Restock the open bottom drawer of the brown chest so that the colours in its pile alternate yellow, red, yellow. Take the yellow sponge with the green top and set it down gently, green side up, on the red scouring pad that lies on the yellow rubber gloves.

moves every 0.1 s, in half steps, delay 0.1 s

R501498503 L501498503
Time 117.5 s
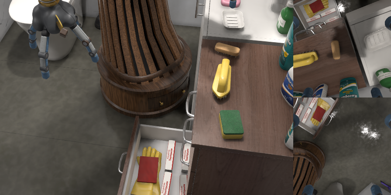C550 R429686455501600497406502533195t500390679i609500679m500609679r391500679e503605529 L559672521499600499474501597196t500610679i610500679m500390679r390500679e498612606

R501496503
R502494496
R504490488497498501500
R508484479494496504500e497502501
R512476470494494504500e496504503
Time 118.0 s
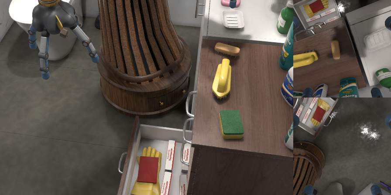C550 R429685453501600497405502532195t500390679i609500679m500609679r391500679e503604529 L559672521499600499474501597196t500610679i610500679m500390679r390500679e498612606

R517470462493492505500e495502497
R519468453491492504500e495502497
R525462445488490505500e495502497
R532458440487488507500e496502498
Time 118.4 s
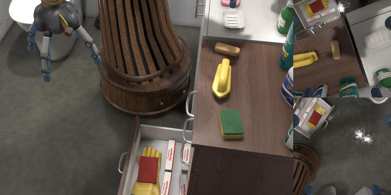C550 R432680446498600492404501528195t500390679i609500679m500609679r391500679e503605529 L559672521499600499474501597196t500610679i610500679m500390679r390500679e498612606

R543452436486488506500e496502500
R551448434486486506500e496502500 L500498504
R559446431485484508500e496502500
R567446433485482508500e496504500
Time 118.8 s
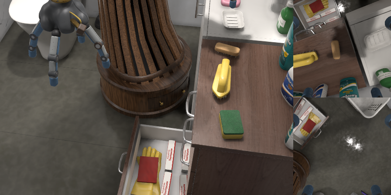C550 R440671431495598484402498519195t500390679i609500679m500609679r391500679e502606530 L559672521499600499474501597196t500610679i610500679m500390679r390500679e498611606

R577446435485480508500e496504500
R587444438483480507500e497504501
R597446443483478507500e498506504
R607450451486478506500e496506503
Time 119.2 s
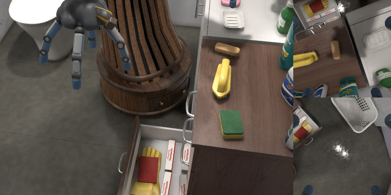C550 R455660415491596473400493506195t500390679i609500679m500609679r391500679e502607530 L559672521499600499474501597196t500610679i610500679m500390679r390500679e498612606

R614454459487476507500e496504503
R619458468487476507500e498504504
R623466476487476507500e499506506
R628474485488476505500e499506506
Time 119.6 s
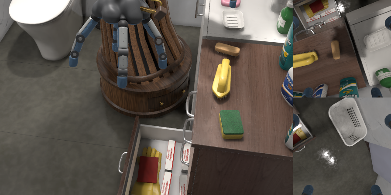C550 R482648403491592461402485488195t500390679i609500679m500609679r391500679e502608532 L559672521499600499474501597196t500610679i610500679m500390679r390500679e498612606

R630480495490474506500e499506506
R629486506492474507500e499506506
R624492515493476505500e499506506
R621502522493476505500e501506507
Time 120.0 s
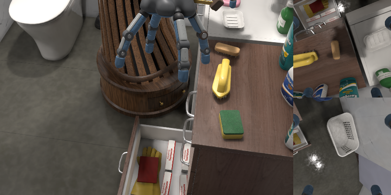C550 R510644401493589454407478472195t500390679i609500679m500609679r391500679e502609534 L559672521499600499474501597196t500610679i610500679m500390679r390500679e498612606

R615508530495478506500e501506507
R607512536497478505500e499504506
R599516538497478505500e500504504
R591522541497480505500e499504506
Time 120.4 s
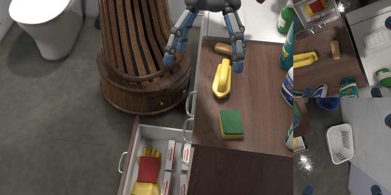C550 R535646406495587450414472458195t500390679i609500679m500609679r391500679e503611536 L559672521499600499474501597196t500610679i610500679m500390679r390500679e498612606

R582524541498482504500e500504504
R572522540500484504500e501502503
R563522540500486504500e503502504
R552522539500488504500e501500503
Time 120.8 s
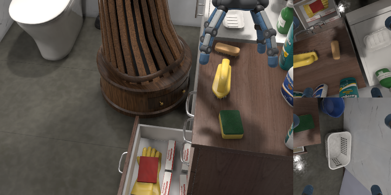C550 R553651414498586449421467448195t500390679i609500679m500609679r391500679e503613538 L559672521499600499474501597196t500610679i610500679m500390679r390500679e498612606

R543520535500490504500e501500503
R535516529499492502500e502498501
R528512525500494500500e501498498
R520508519502494501500
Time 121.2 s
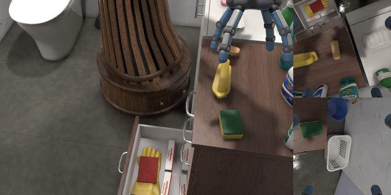C550 R562656420498586448426464443195t500390679i609500679m500609679r391500679e503614540 L559672521499600499474501597196t500610679i610500679m500390679r390500679e498612606

R512506512
R505500507500498500500
hold
hold
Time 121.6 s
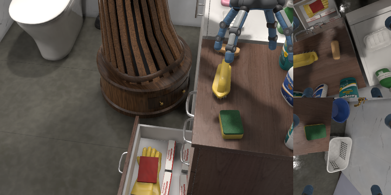C550 R566658423499586449429464440195t500390679i609500679m500609679r391500679e503615540 L559672521499600499474501597196t500610679i610500679m500390679r390500679e498612606

hold
hold
R500494504
R501494507
hold
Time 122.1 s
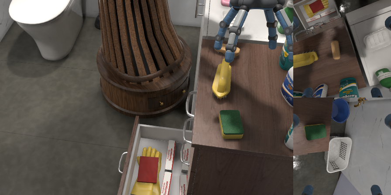C550 R566658423500586449429464440195t500390679i609500679m500609679r391500679e503615540 L559672521499600499474501597196t500610679i610500679m500390679r390500679e498612606

R500498504
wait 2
R501500503 L501502503
R501508503e502506492 L501510503e505510494
R500520504e501520494 L500524504e504524493
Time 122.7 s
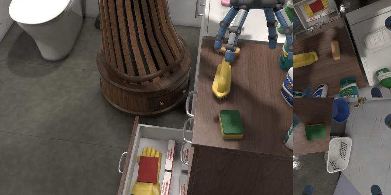C550 R566658423500586449429464440195t500390679i609500679m500609679r391500679e503615541 L559672521499600499474501597196t500610679i610500679m500390679r390500679e498612606

R498534504e503532495 L500536504e503536495
R501544503e504536496 L501544503e504540496
R501550503e502538496 L501550503e506544496
R500546504e502538496 L501548503e506542496
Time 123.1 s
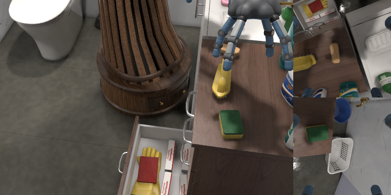C550 R566667423500586449429464440195t500390679i609500679m500609679r391500679e502622540 L559681521499600499474501597196t500610679i610500679m500390679r390500679e498619606

R500540504e503536495 L500542504e504540496
R500538504e503536495 L500538504e504540496
R498538504e503536495 L501538503e505540494
R499538502e504536496 L501540503e504538493
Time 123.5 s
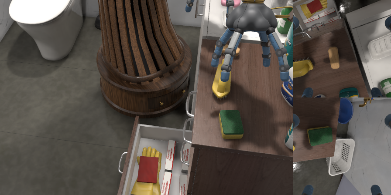C550 R566676423500586449429464440195t500390679i609500679m500609679r391500679e502631541 L559690521499600499474501597196t500610679i610500679m500390679r390500679e498629607

R501538503e504536496 L501540503e504538493
R501538503e503536495 L499538502e504540493
R500538504e503536495 L501540503e504540496
R500538504e503534495 L500540504e504540496
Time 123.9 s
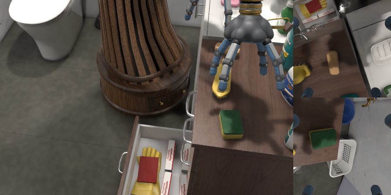C550 R566686423500586449429464440195t500390679i609500679m500609679r391500679e502641541 L559700521499600499474501597196t500610679i610500679m500390679r390500679e498638606

R500536504e503534495 L500538504e503538495
R501536503e503534495 L501536503e504538493
R501534503e505534494 L501534503e504538493
R501526503e505534494 L501528503e502536492
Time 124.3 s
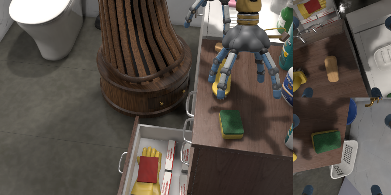C550 R566695423500586449429464440195t500390679i609500679m500609679r391500679e502649541 L559709521499600499474501597196t500610679i610500679m500390679r390500679e498646606

R501512503e505520494 L499514502e502522492
Le504504493
hold
hold
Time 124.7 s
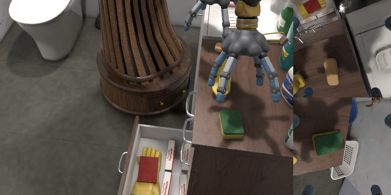C550 R566697423500586449429464440195t500390679i609500679m500609679r391500679e503655540 L559711521499600499474501597196t500610679i610500679m500390679r390500679e498652606

hold
hold
R494520490t500505500i495500500m500495500r505500500 L501500503
R488544479t500510500i490500500m500490500r510500500
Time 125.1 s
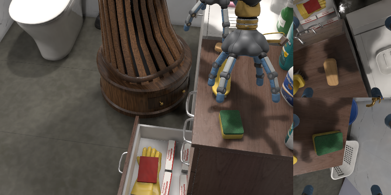C550 R566698423500586449429464440195t500390679i609500679m500609679r391500679e503655540 L559712521499600499474501597196t500610679i610500679m500390679r390500679e498651606

R485564468500498500500t500511500i488500500m500489500r511500500
R485572463497496501500t500509500i489500500m500489500r511500500
R489570463t500507500i489500500m500489500r511500500
R494562468498498499500t500505500i489500500m500489500r511500500
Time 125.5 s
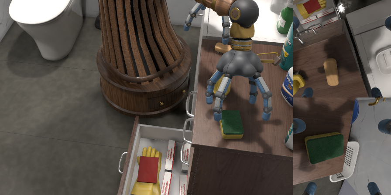C550 R563713415499586449430463439173t500403679i595500679m500596679r404500679e502652537 L559712521499600499474501597196t500610679i610500679m500390679r390500679e498652606

R497546474t500506500i489500500m500489500r511500500
R500536482t500506500i489500500m500489500r511500500
R500526487t500508500i496500500m500496500r504500500
R498520490t500508500i496500500m500496500r504500500
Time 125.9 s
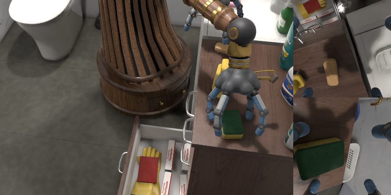C550 R563723409500586448430463439152t500411679i582500679m500582679r418500679e503646531 L559712521499600499474501597196t500610679i610500679m500390679r390500679e498652606

R498510495t500509500i497500500m500497500r503500500
Rt500501500i491500500m500491500r509500500
R498502504t500510500i478500498m500478498r522500498
Rt500519499i467500496m500467496r533500496
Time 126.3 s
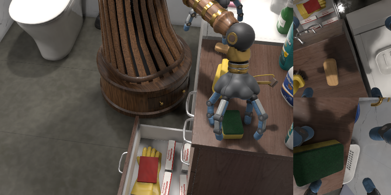C550 R563725407501586449430464439140t500419679i578500679m500579679r421500679e504643528 L559712521499600499474501597196t500610679i610500679m500390679r390500679e498652606

Rt500501500i501500500m500501500r499500500
R498500504499498502500t500499500i506500501m500506501r494500501
R496502503t500499500i506500502m500506502r494500502
R496504503t500509500i492500500m500492500r508500500
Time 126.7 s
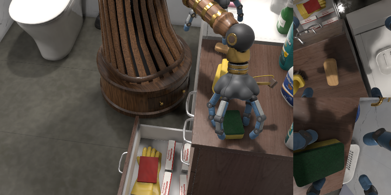C550 R563726407501586448430463438120t500427679i566500679m500566679r434500679e504643528 L559712521499600499474501597196t500610679i610500679m500390679r390500679e498652606

Rt500512500i488500500m500488500r512500500
Rt500512500i488500500m500488500r512500500
Rt500512500i495500500m500495500r505500500
Rt500511500i495500500m500495500r505500500
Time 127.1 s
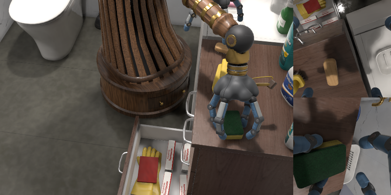C550 R562727407501586449430464438098t500438679i555500679m500556679r444500679e504643528 L559712521499600499474501597196t500610679i610500679m500390679r390500679e498652606

Rt500502499i496500499m500496499r505499499
Rt500502499i492500498m500492498r509499498
R498492504t500502499i492500499m500492499r510499498
R498478504
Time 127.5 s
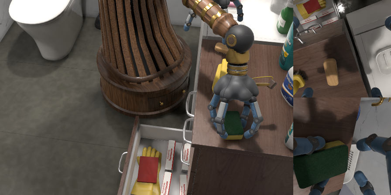C550 R562726407500586448431463438084t500444678i548500678m500548678r450501678e504643528 L559712521499600499474501597196t500610679i610500679m500390679r390500679e498652606

R497462505
R495446506t500504500i498500500m500498500
R493436505r504498500
R488440505i498500500m500498500
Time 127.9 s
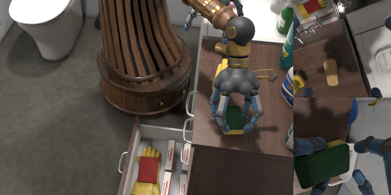C550 R562718407501586448431463438077t500446679i543500678m500543678r453502678e502646530 L559712521499600499474501597196t500610679i610500679m500390679r390500679e498652606

R487448504t500503499i499500500m500499500
R489470504
R496490503t500502500i501500501m500501501r502498500
hold
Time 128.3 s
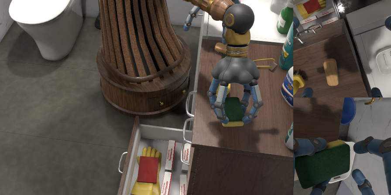C550 R559709408501586448431463438075t500448678i542500678m500542678r454502679e501649532 L559712521499600499474501597196t500610679i610500679m500390679r390500679e498652606

R501496503i502500501m500502501r501498500
Ri501500500m500501500
R492496507 L502496501496502498500
R477496515 L504490496491510496500
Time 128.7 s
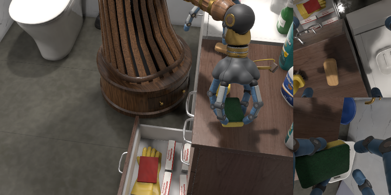C550 R559709408500586448431463438077t500447679i544500679m500544679r453502679e501648532 L559712521499600499474501597196t500610679i610500679m500390679r390500679e498652606

R460498522 L507486490486516493500
R445498529500502500500 L506484487482518491500
R435500537 L508484488481518493500
R422502544500504500500 L509484487481518493500
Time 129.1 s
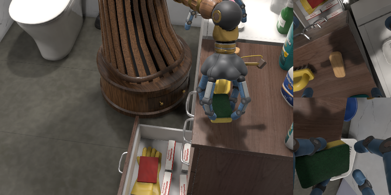C550 R550709413500586449430463438077t500447679i544500678m500544678r453502679e496656537 L561709518504599488486513598196t500610679i610500679m500390679r390500679e498655610

R415508549 L509484487482518491500
R413512553500504500500 L511484487482518491500
R413516557499506502500 L509484487482518491500e507516517
R416522561 L509486487481518493500e507516517
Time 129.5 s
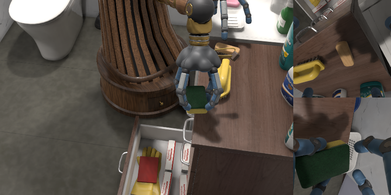C550 R531711423500586448429464440077t500447679i544500678m500544678r453502679e485669549 L563705514507596474501526597196t500610679i610500679m500390679r390500679e499659616

R421528564502504501500 L509486487481518493500
R425532565502504501500 L510484489484518492500
R429538567500504500500 L509484487482518491500
R434546570500504500500 L511486487481518493500
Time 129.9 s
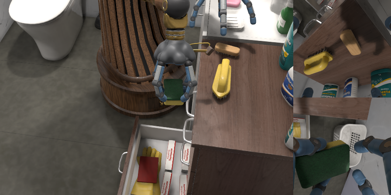C550 R515718437498586448427463442077t500447679i544500678m500544678r453502679e473678564 L565702510508592462516537592196t500610679i610500679m500390679r390500679e501663620

R442550572501506503500 L511486487481518493500
R448554573 L509486487481518493500
R455558573500504500500 L509484487481518493500
R459562573500504500500 L511484487482518491500
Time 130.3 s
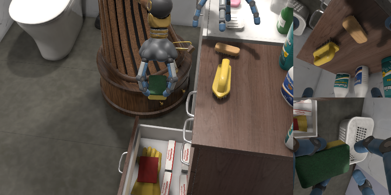C550 R502729453496586449426463444077t500447679i544500678m500544678r453502679e462684580 L567699506507585448531547583196t500610679i610500679m500390679r390500679e506668626

R465564574500504500500 L511486487482518491500e521516517
R472568573 L509486487481518493500
R478572572500502500500 L511484487481518493500
R482574572500504500500 L511484487481518493500
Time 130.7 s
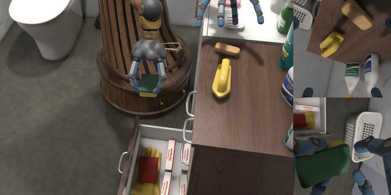C550 R495744468495586449424464446077t500447679i544500678m500544678r453502679e452686596 L569696502505578437545555571196t500610679i610500679m500390679r390500679e511672630

R487574572 L511486487483518494500
R492572570500502500500 L511486487481518493500
R496568563500504500500 L511486487481518493500
R497560555 L511486487481518493500
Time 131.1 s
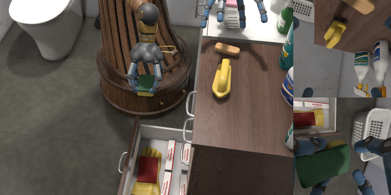C550 R492760483494586449423463448077t500447679i544500678m500544678r453502679e444686607 L571693498500569427557560556196t500610679i610500679m500390679r390500679e518676633

R501552547 L510486485481518493500
R500542536500502500500 L512486486482518491500
R500528527 L508486488486514493500e519504503
R502510514 L506494496490508497500e508502502
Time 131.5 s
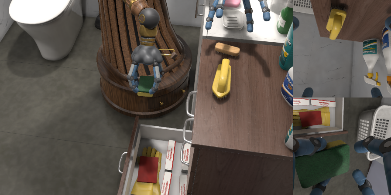C550 R492771491493586449422463449077t500447679i544500678m500544678r453502679e441685612 L572690495494561421566562542196t500610679i610500679m500390679r390500679e525678635

L501498503
hold
R499498502
hold
hold
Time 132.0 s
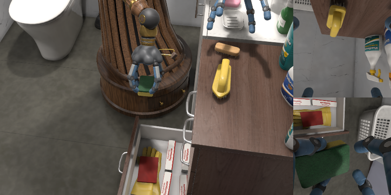C550 R492772493493586449422463450077t500447679i544500678m500544678r453502679e441685612 L573689494492557418568563537196t500610679i610500679m500390679r390500679e526679636

R500500500 L500498504
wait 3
L501496503
R501500503
R502504501
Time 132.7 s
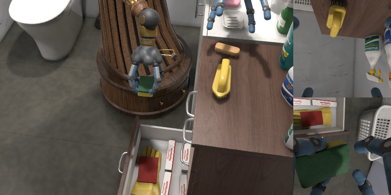C550 R492773493493586449422463449077t500447679i544500678m500544678r453502679e441685612 L573689494492557418568563537196t500610679i610500679m500390679r390500679e526679636

R500506500e505510498 Le496506491
R499508502e504516500
R501510503e502516501 Le495512488
R501512503e501516498 Le495510488
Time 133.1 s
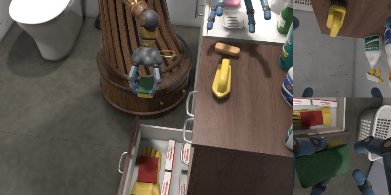C550 R492774493493586449422463449077t500447679i544500678m500544678r453502679e441687612 L573689494492557418568563537196t500610679i610500679m500390679r390500679e525680635

R499518502e502520496 Le494512486
R501520503e501522498 Le494516486
R501522503e501524498 Le493518483
R501524503e501528498 L499496502e491518482
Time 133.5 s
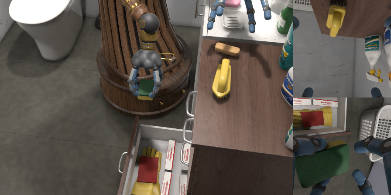C550 R492778493493586449422463450077t500447679i544500678m500544678r453502679e441691612 L573689494492557419568563537196t500610679i610500679m500390679r390500679e524683633

R499526502e501530498 Le492520480
R500528500e502532496 Le492522480
R499532502e502534496 Le491522478
R501534503e503536499 Le490524475
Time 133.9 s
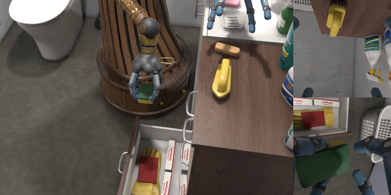C550 R492785493493586449422463449077t500447679i544500678m500544678r453502679e441697612 L573689494492557418568563537196t500610679i610500679m500390679r390500679e522688630

R501534503e503538499 Le490524475
R500536500e501540498 Le489524472
R499538502e501542498 Le489524472
R501540503e501542498 Le490526471
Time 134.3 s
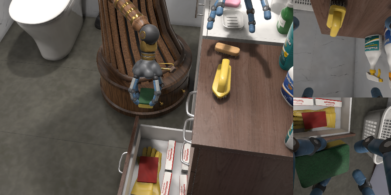C550 R492793493493586449422463450077t500447679i544500678m500544678r453502679e441705612 L573689494492557418568563537196t500610679i610500679m500390679r390500679e520693625

R501540503e501542498 Le490524471
R502542501e502542496 Le492524471
R500542500e502542496 Le493524470
R499542502e502542496 Le493524470
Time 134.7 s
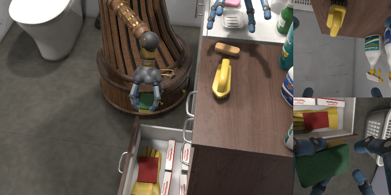C550 R492802493493586449422463450077t500447679i544500678m500544678r453502679e441714612 L573688494492557418568563537196t500610679i610500679m500390679r390500679e518699619

R499544502e503542499 Le493522470
R501544503e504542497 Le495522470
R502542501e502542496 Le495522470
R502540501e502542496 Le495520470
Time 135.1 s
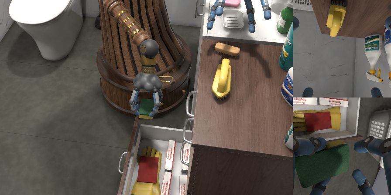C550 R492811493493586449422463450077t500447679i544500678m500544678r453502679e441724612 L573688494492557418568563537196t500610679i610500679m500390679r390500679e516704613

R499540502e501542498 Le495520470
R499540502e501542498 Le495520470
R501538503e501542498 Le495518469
R502538501e501542498 Le497518470
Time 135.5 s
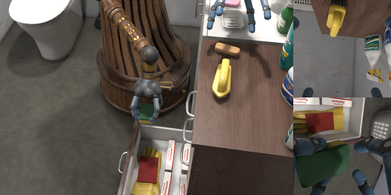C550 R492821493493586449422463450077t500447679i544500678m500544678r453502679e441733612 L573689494492557418568563537196t500610679i610500679m500390679r390500679e515709607

R499540502e503542499 Le497518470
R499540502e503542499 Le499518470
R499540502e501542498 Le499516470
R502538501e502542496 Le498516472
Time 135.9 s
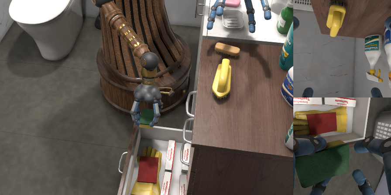C550 R492831493493586449422463450077t500447679i544500678m500544678r453502679e441742612 L573689494492557419568563537196t500610679i610500679m500390679r390500679e514713601

R502538501e502542496 Le498514472
R500536500e501542498 Le498514472
R499534502e500542500 Le498514472
R499532502e500542500 Le500514473
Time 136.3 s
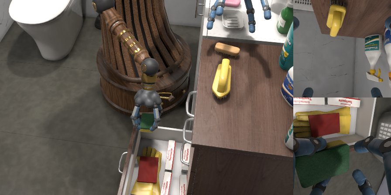C550 R492840493493586449422463449077t500447679i544500678m500544678r453502679e441751612 L573688494492557418568563537196t500610679i610500679m500390679r390500679e514717595

R501530503e500540500 Le502514474
R502526501e501534498 L501500503e502512479
R500524500e501528498 Le500508482
R499524502e502524496 Le501508485
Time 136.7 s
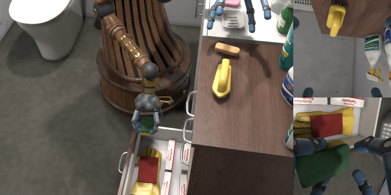C550 R492847493493586449422463449077t500447679i544500678m500544678r453502679e441759612 L573688494492557418568563537196t500610679i610500679m500390679r390500679e514720590

R499522502e501522498 Le503508486
R499518502e501520498 Le502506487
R500516500e503518499 Le501506489
R502514501e504514497
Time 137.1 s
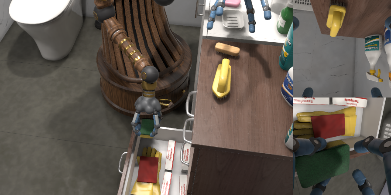C550 R492852493493586449422463449077t500447679i544500678m500544678r453502679e441764612 L573689494492557419568563537196t500610679i610500679m500390679r390500679e514721587

R501510503e502512496 L500500504
R499506502e501508498
R499504502e501506498 L501500503
hold
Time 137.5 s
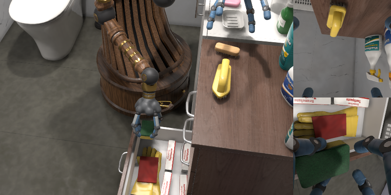C550 R492854493493586449422463449077t500447679i544500678m500544678r453502679e441767612 L573689494492557418568563537196t500610679i610500679m500390679r390500679e514722585

hold
R500498500
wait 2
R501514489
R502530479
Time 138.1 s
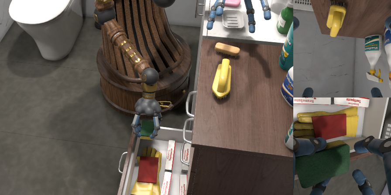C550 R492855492493586449422463449077t500447679i544500678m500544678r453502679e441767612 L573689494492557418568563537196t500610679i610500679m500390679r390500679e514722585

R503544468
R502552461
R503562453
R504570446
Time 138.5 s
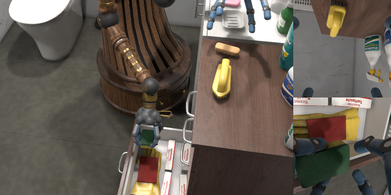C550 R493866484493586449422463450077t500447679i544500678m500544678r453502679e446768605 L573689494492557418568563537196t500610679i610500679m500390679r390500679e514722585

R503574444500498500500
R503576444
R503574453
R503568462
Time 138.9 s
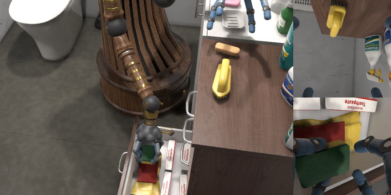C550 R493883472493586449422463449077t500447679i544500678m500544678r453502679e457768589 L573689494492557418568563537196t500610679i610500679m500390679r390500679e514722585

R500560473
R500552482
R502540492501498498500
R502528496
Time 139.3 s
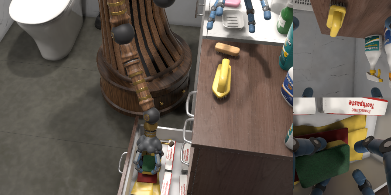C550 R494896466493586449422463449077t500447679i544500678m500544678r453502679e466764572 L573689494492557418568563537196t500610679i610500679m500390679r390500679e514722585

R498520499
R500516500
hold
hold
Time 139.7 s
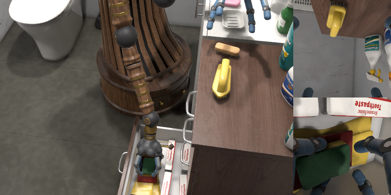C550 R494901466494586449422464449077t500448679i544500678m500544678r453502679e470761563 L573689494492557418568563537196t500610679i610500679m500390679r390500679e514722585

hold
R498498499
R499496497t500498500i505500501m500505501r498498500
R498494495t500490500i515500501m500515501r487498500
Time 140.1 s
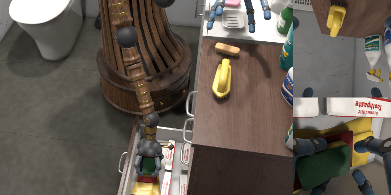C550 R494901466494586449422464448077t500448679i544500678m500544678r453502679e470760562 L573689494492557418568563537196t500610679i610500679m500390679r390500679e514722585

R498492495t500484500i523500500m500523500r479498500
R499490493t500485500i521500500m500521500r480498500
R497488492t500487499r483499499
R497484492t500490500r487499499
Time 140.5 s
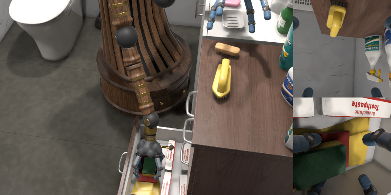C550 R494900464494586449422464448113t500434679i566500679m500566679r435500679e470760562 L573689494492557418568563537196t500610679i610500679m500390679r390500679e514722585

R498478495t500493500r490500499
R498464499t500500501r498500500
R500450504t500503500r503500501
R501438512t500504500r505500501
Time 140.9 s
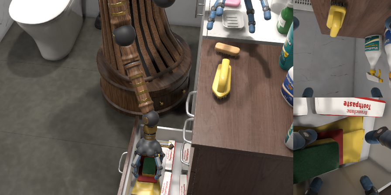C550 R493894463494586450422464448123t500427679i569500679m500569679r426500678e467762567 L573689494492557418568563537196t500610679i610500679m500390679r390500679e514722585

R503426517
R505418527
R505412536
R505412540
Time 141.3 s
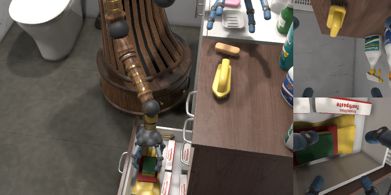C550 R494878468494586450422464448120t500430679i569500679m500569679r430500679e459767584 L573689494492557418568563537196t500610679i610500679m500390679r390500679e514722585

R506416541
R505426538
R505436534
R504446529
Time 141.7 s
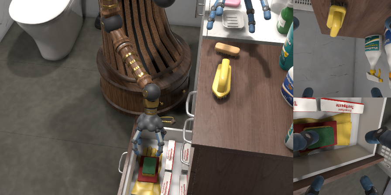C550 R495863476494586449422464448120t500430679i569500679m500569679r430500679e451768597 L573689494492557418568563537196t500610679i610500679m500390679r390500679e514722585

R502458523
R503474513
hold
hold
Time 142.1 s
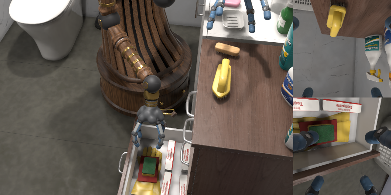C550 R495854480494586449422464448120t500430679i569500679m500569679r430500679e447768603 L573689494492557418568563537196t500610679i610500679m500390679r390500679e514722585

hold
hold
hold
hold
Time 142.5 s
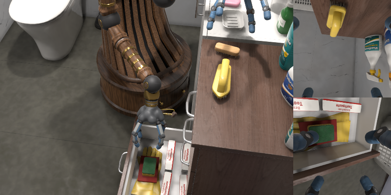C550 R496854480494586449422464448120t500430679i569500679m500569679r430500679e448768603 L573689494492557418568563537196t500610679i610500679m500390679r390500679e514722585

hold
hold
hold
hold
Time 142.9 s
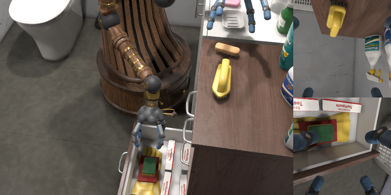C550 R496854480494586449422464448120t500430679i569500679m500569679r430500679e448768603 L573689494492557418568563537196t500610679i610500679m500390679r390500679e514722585

done
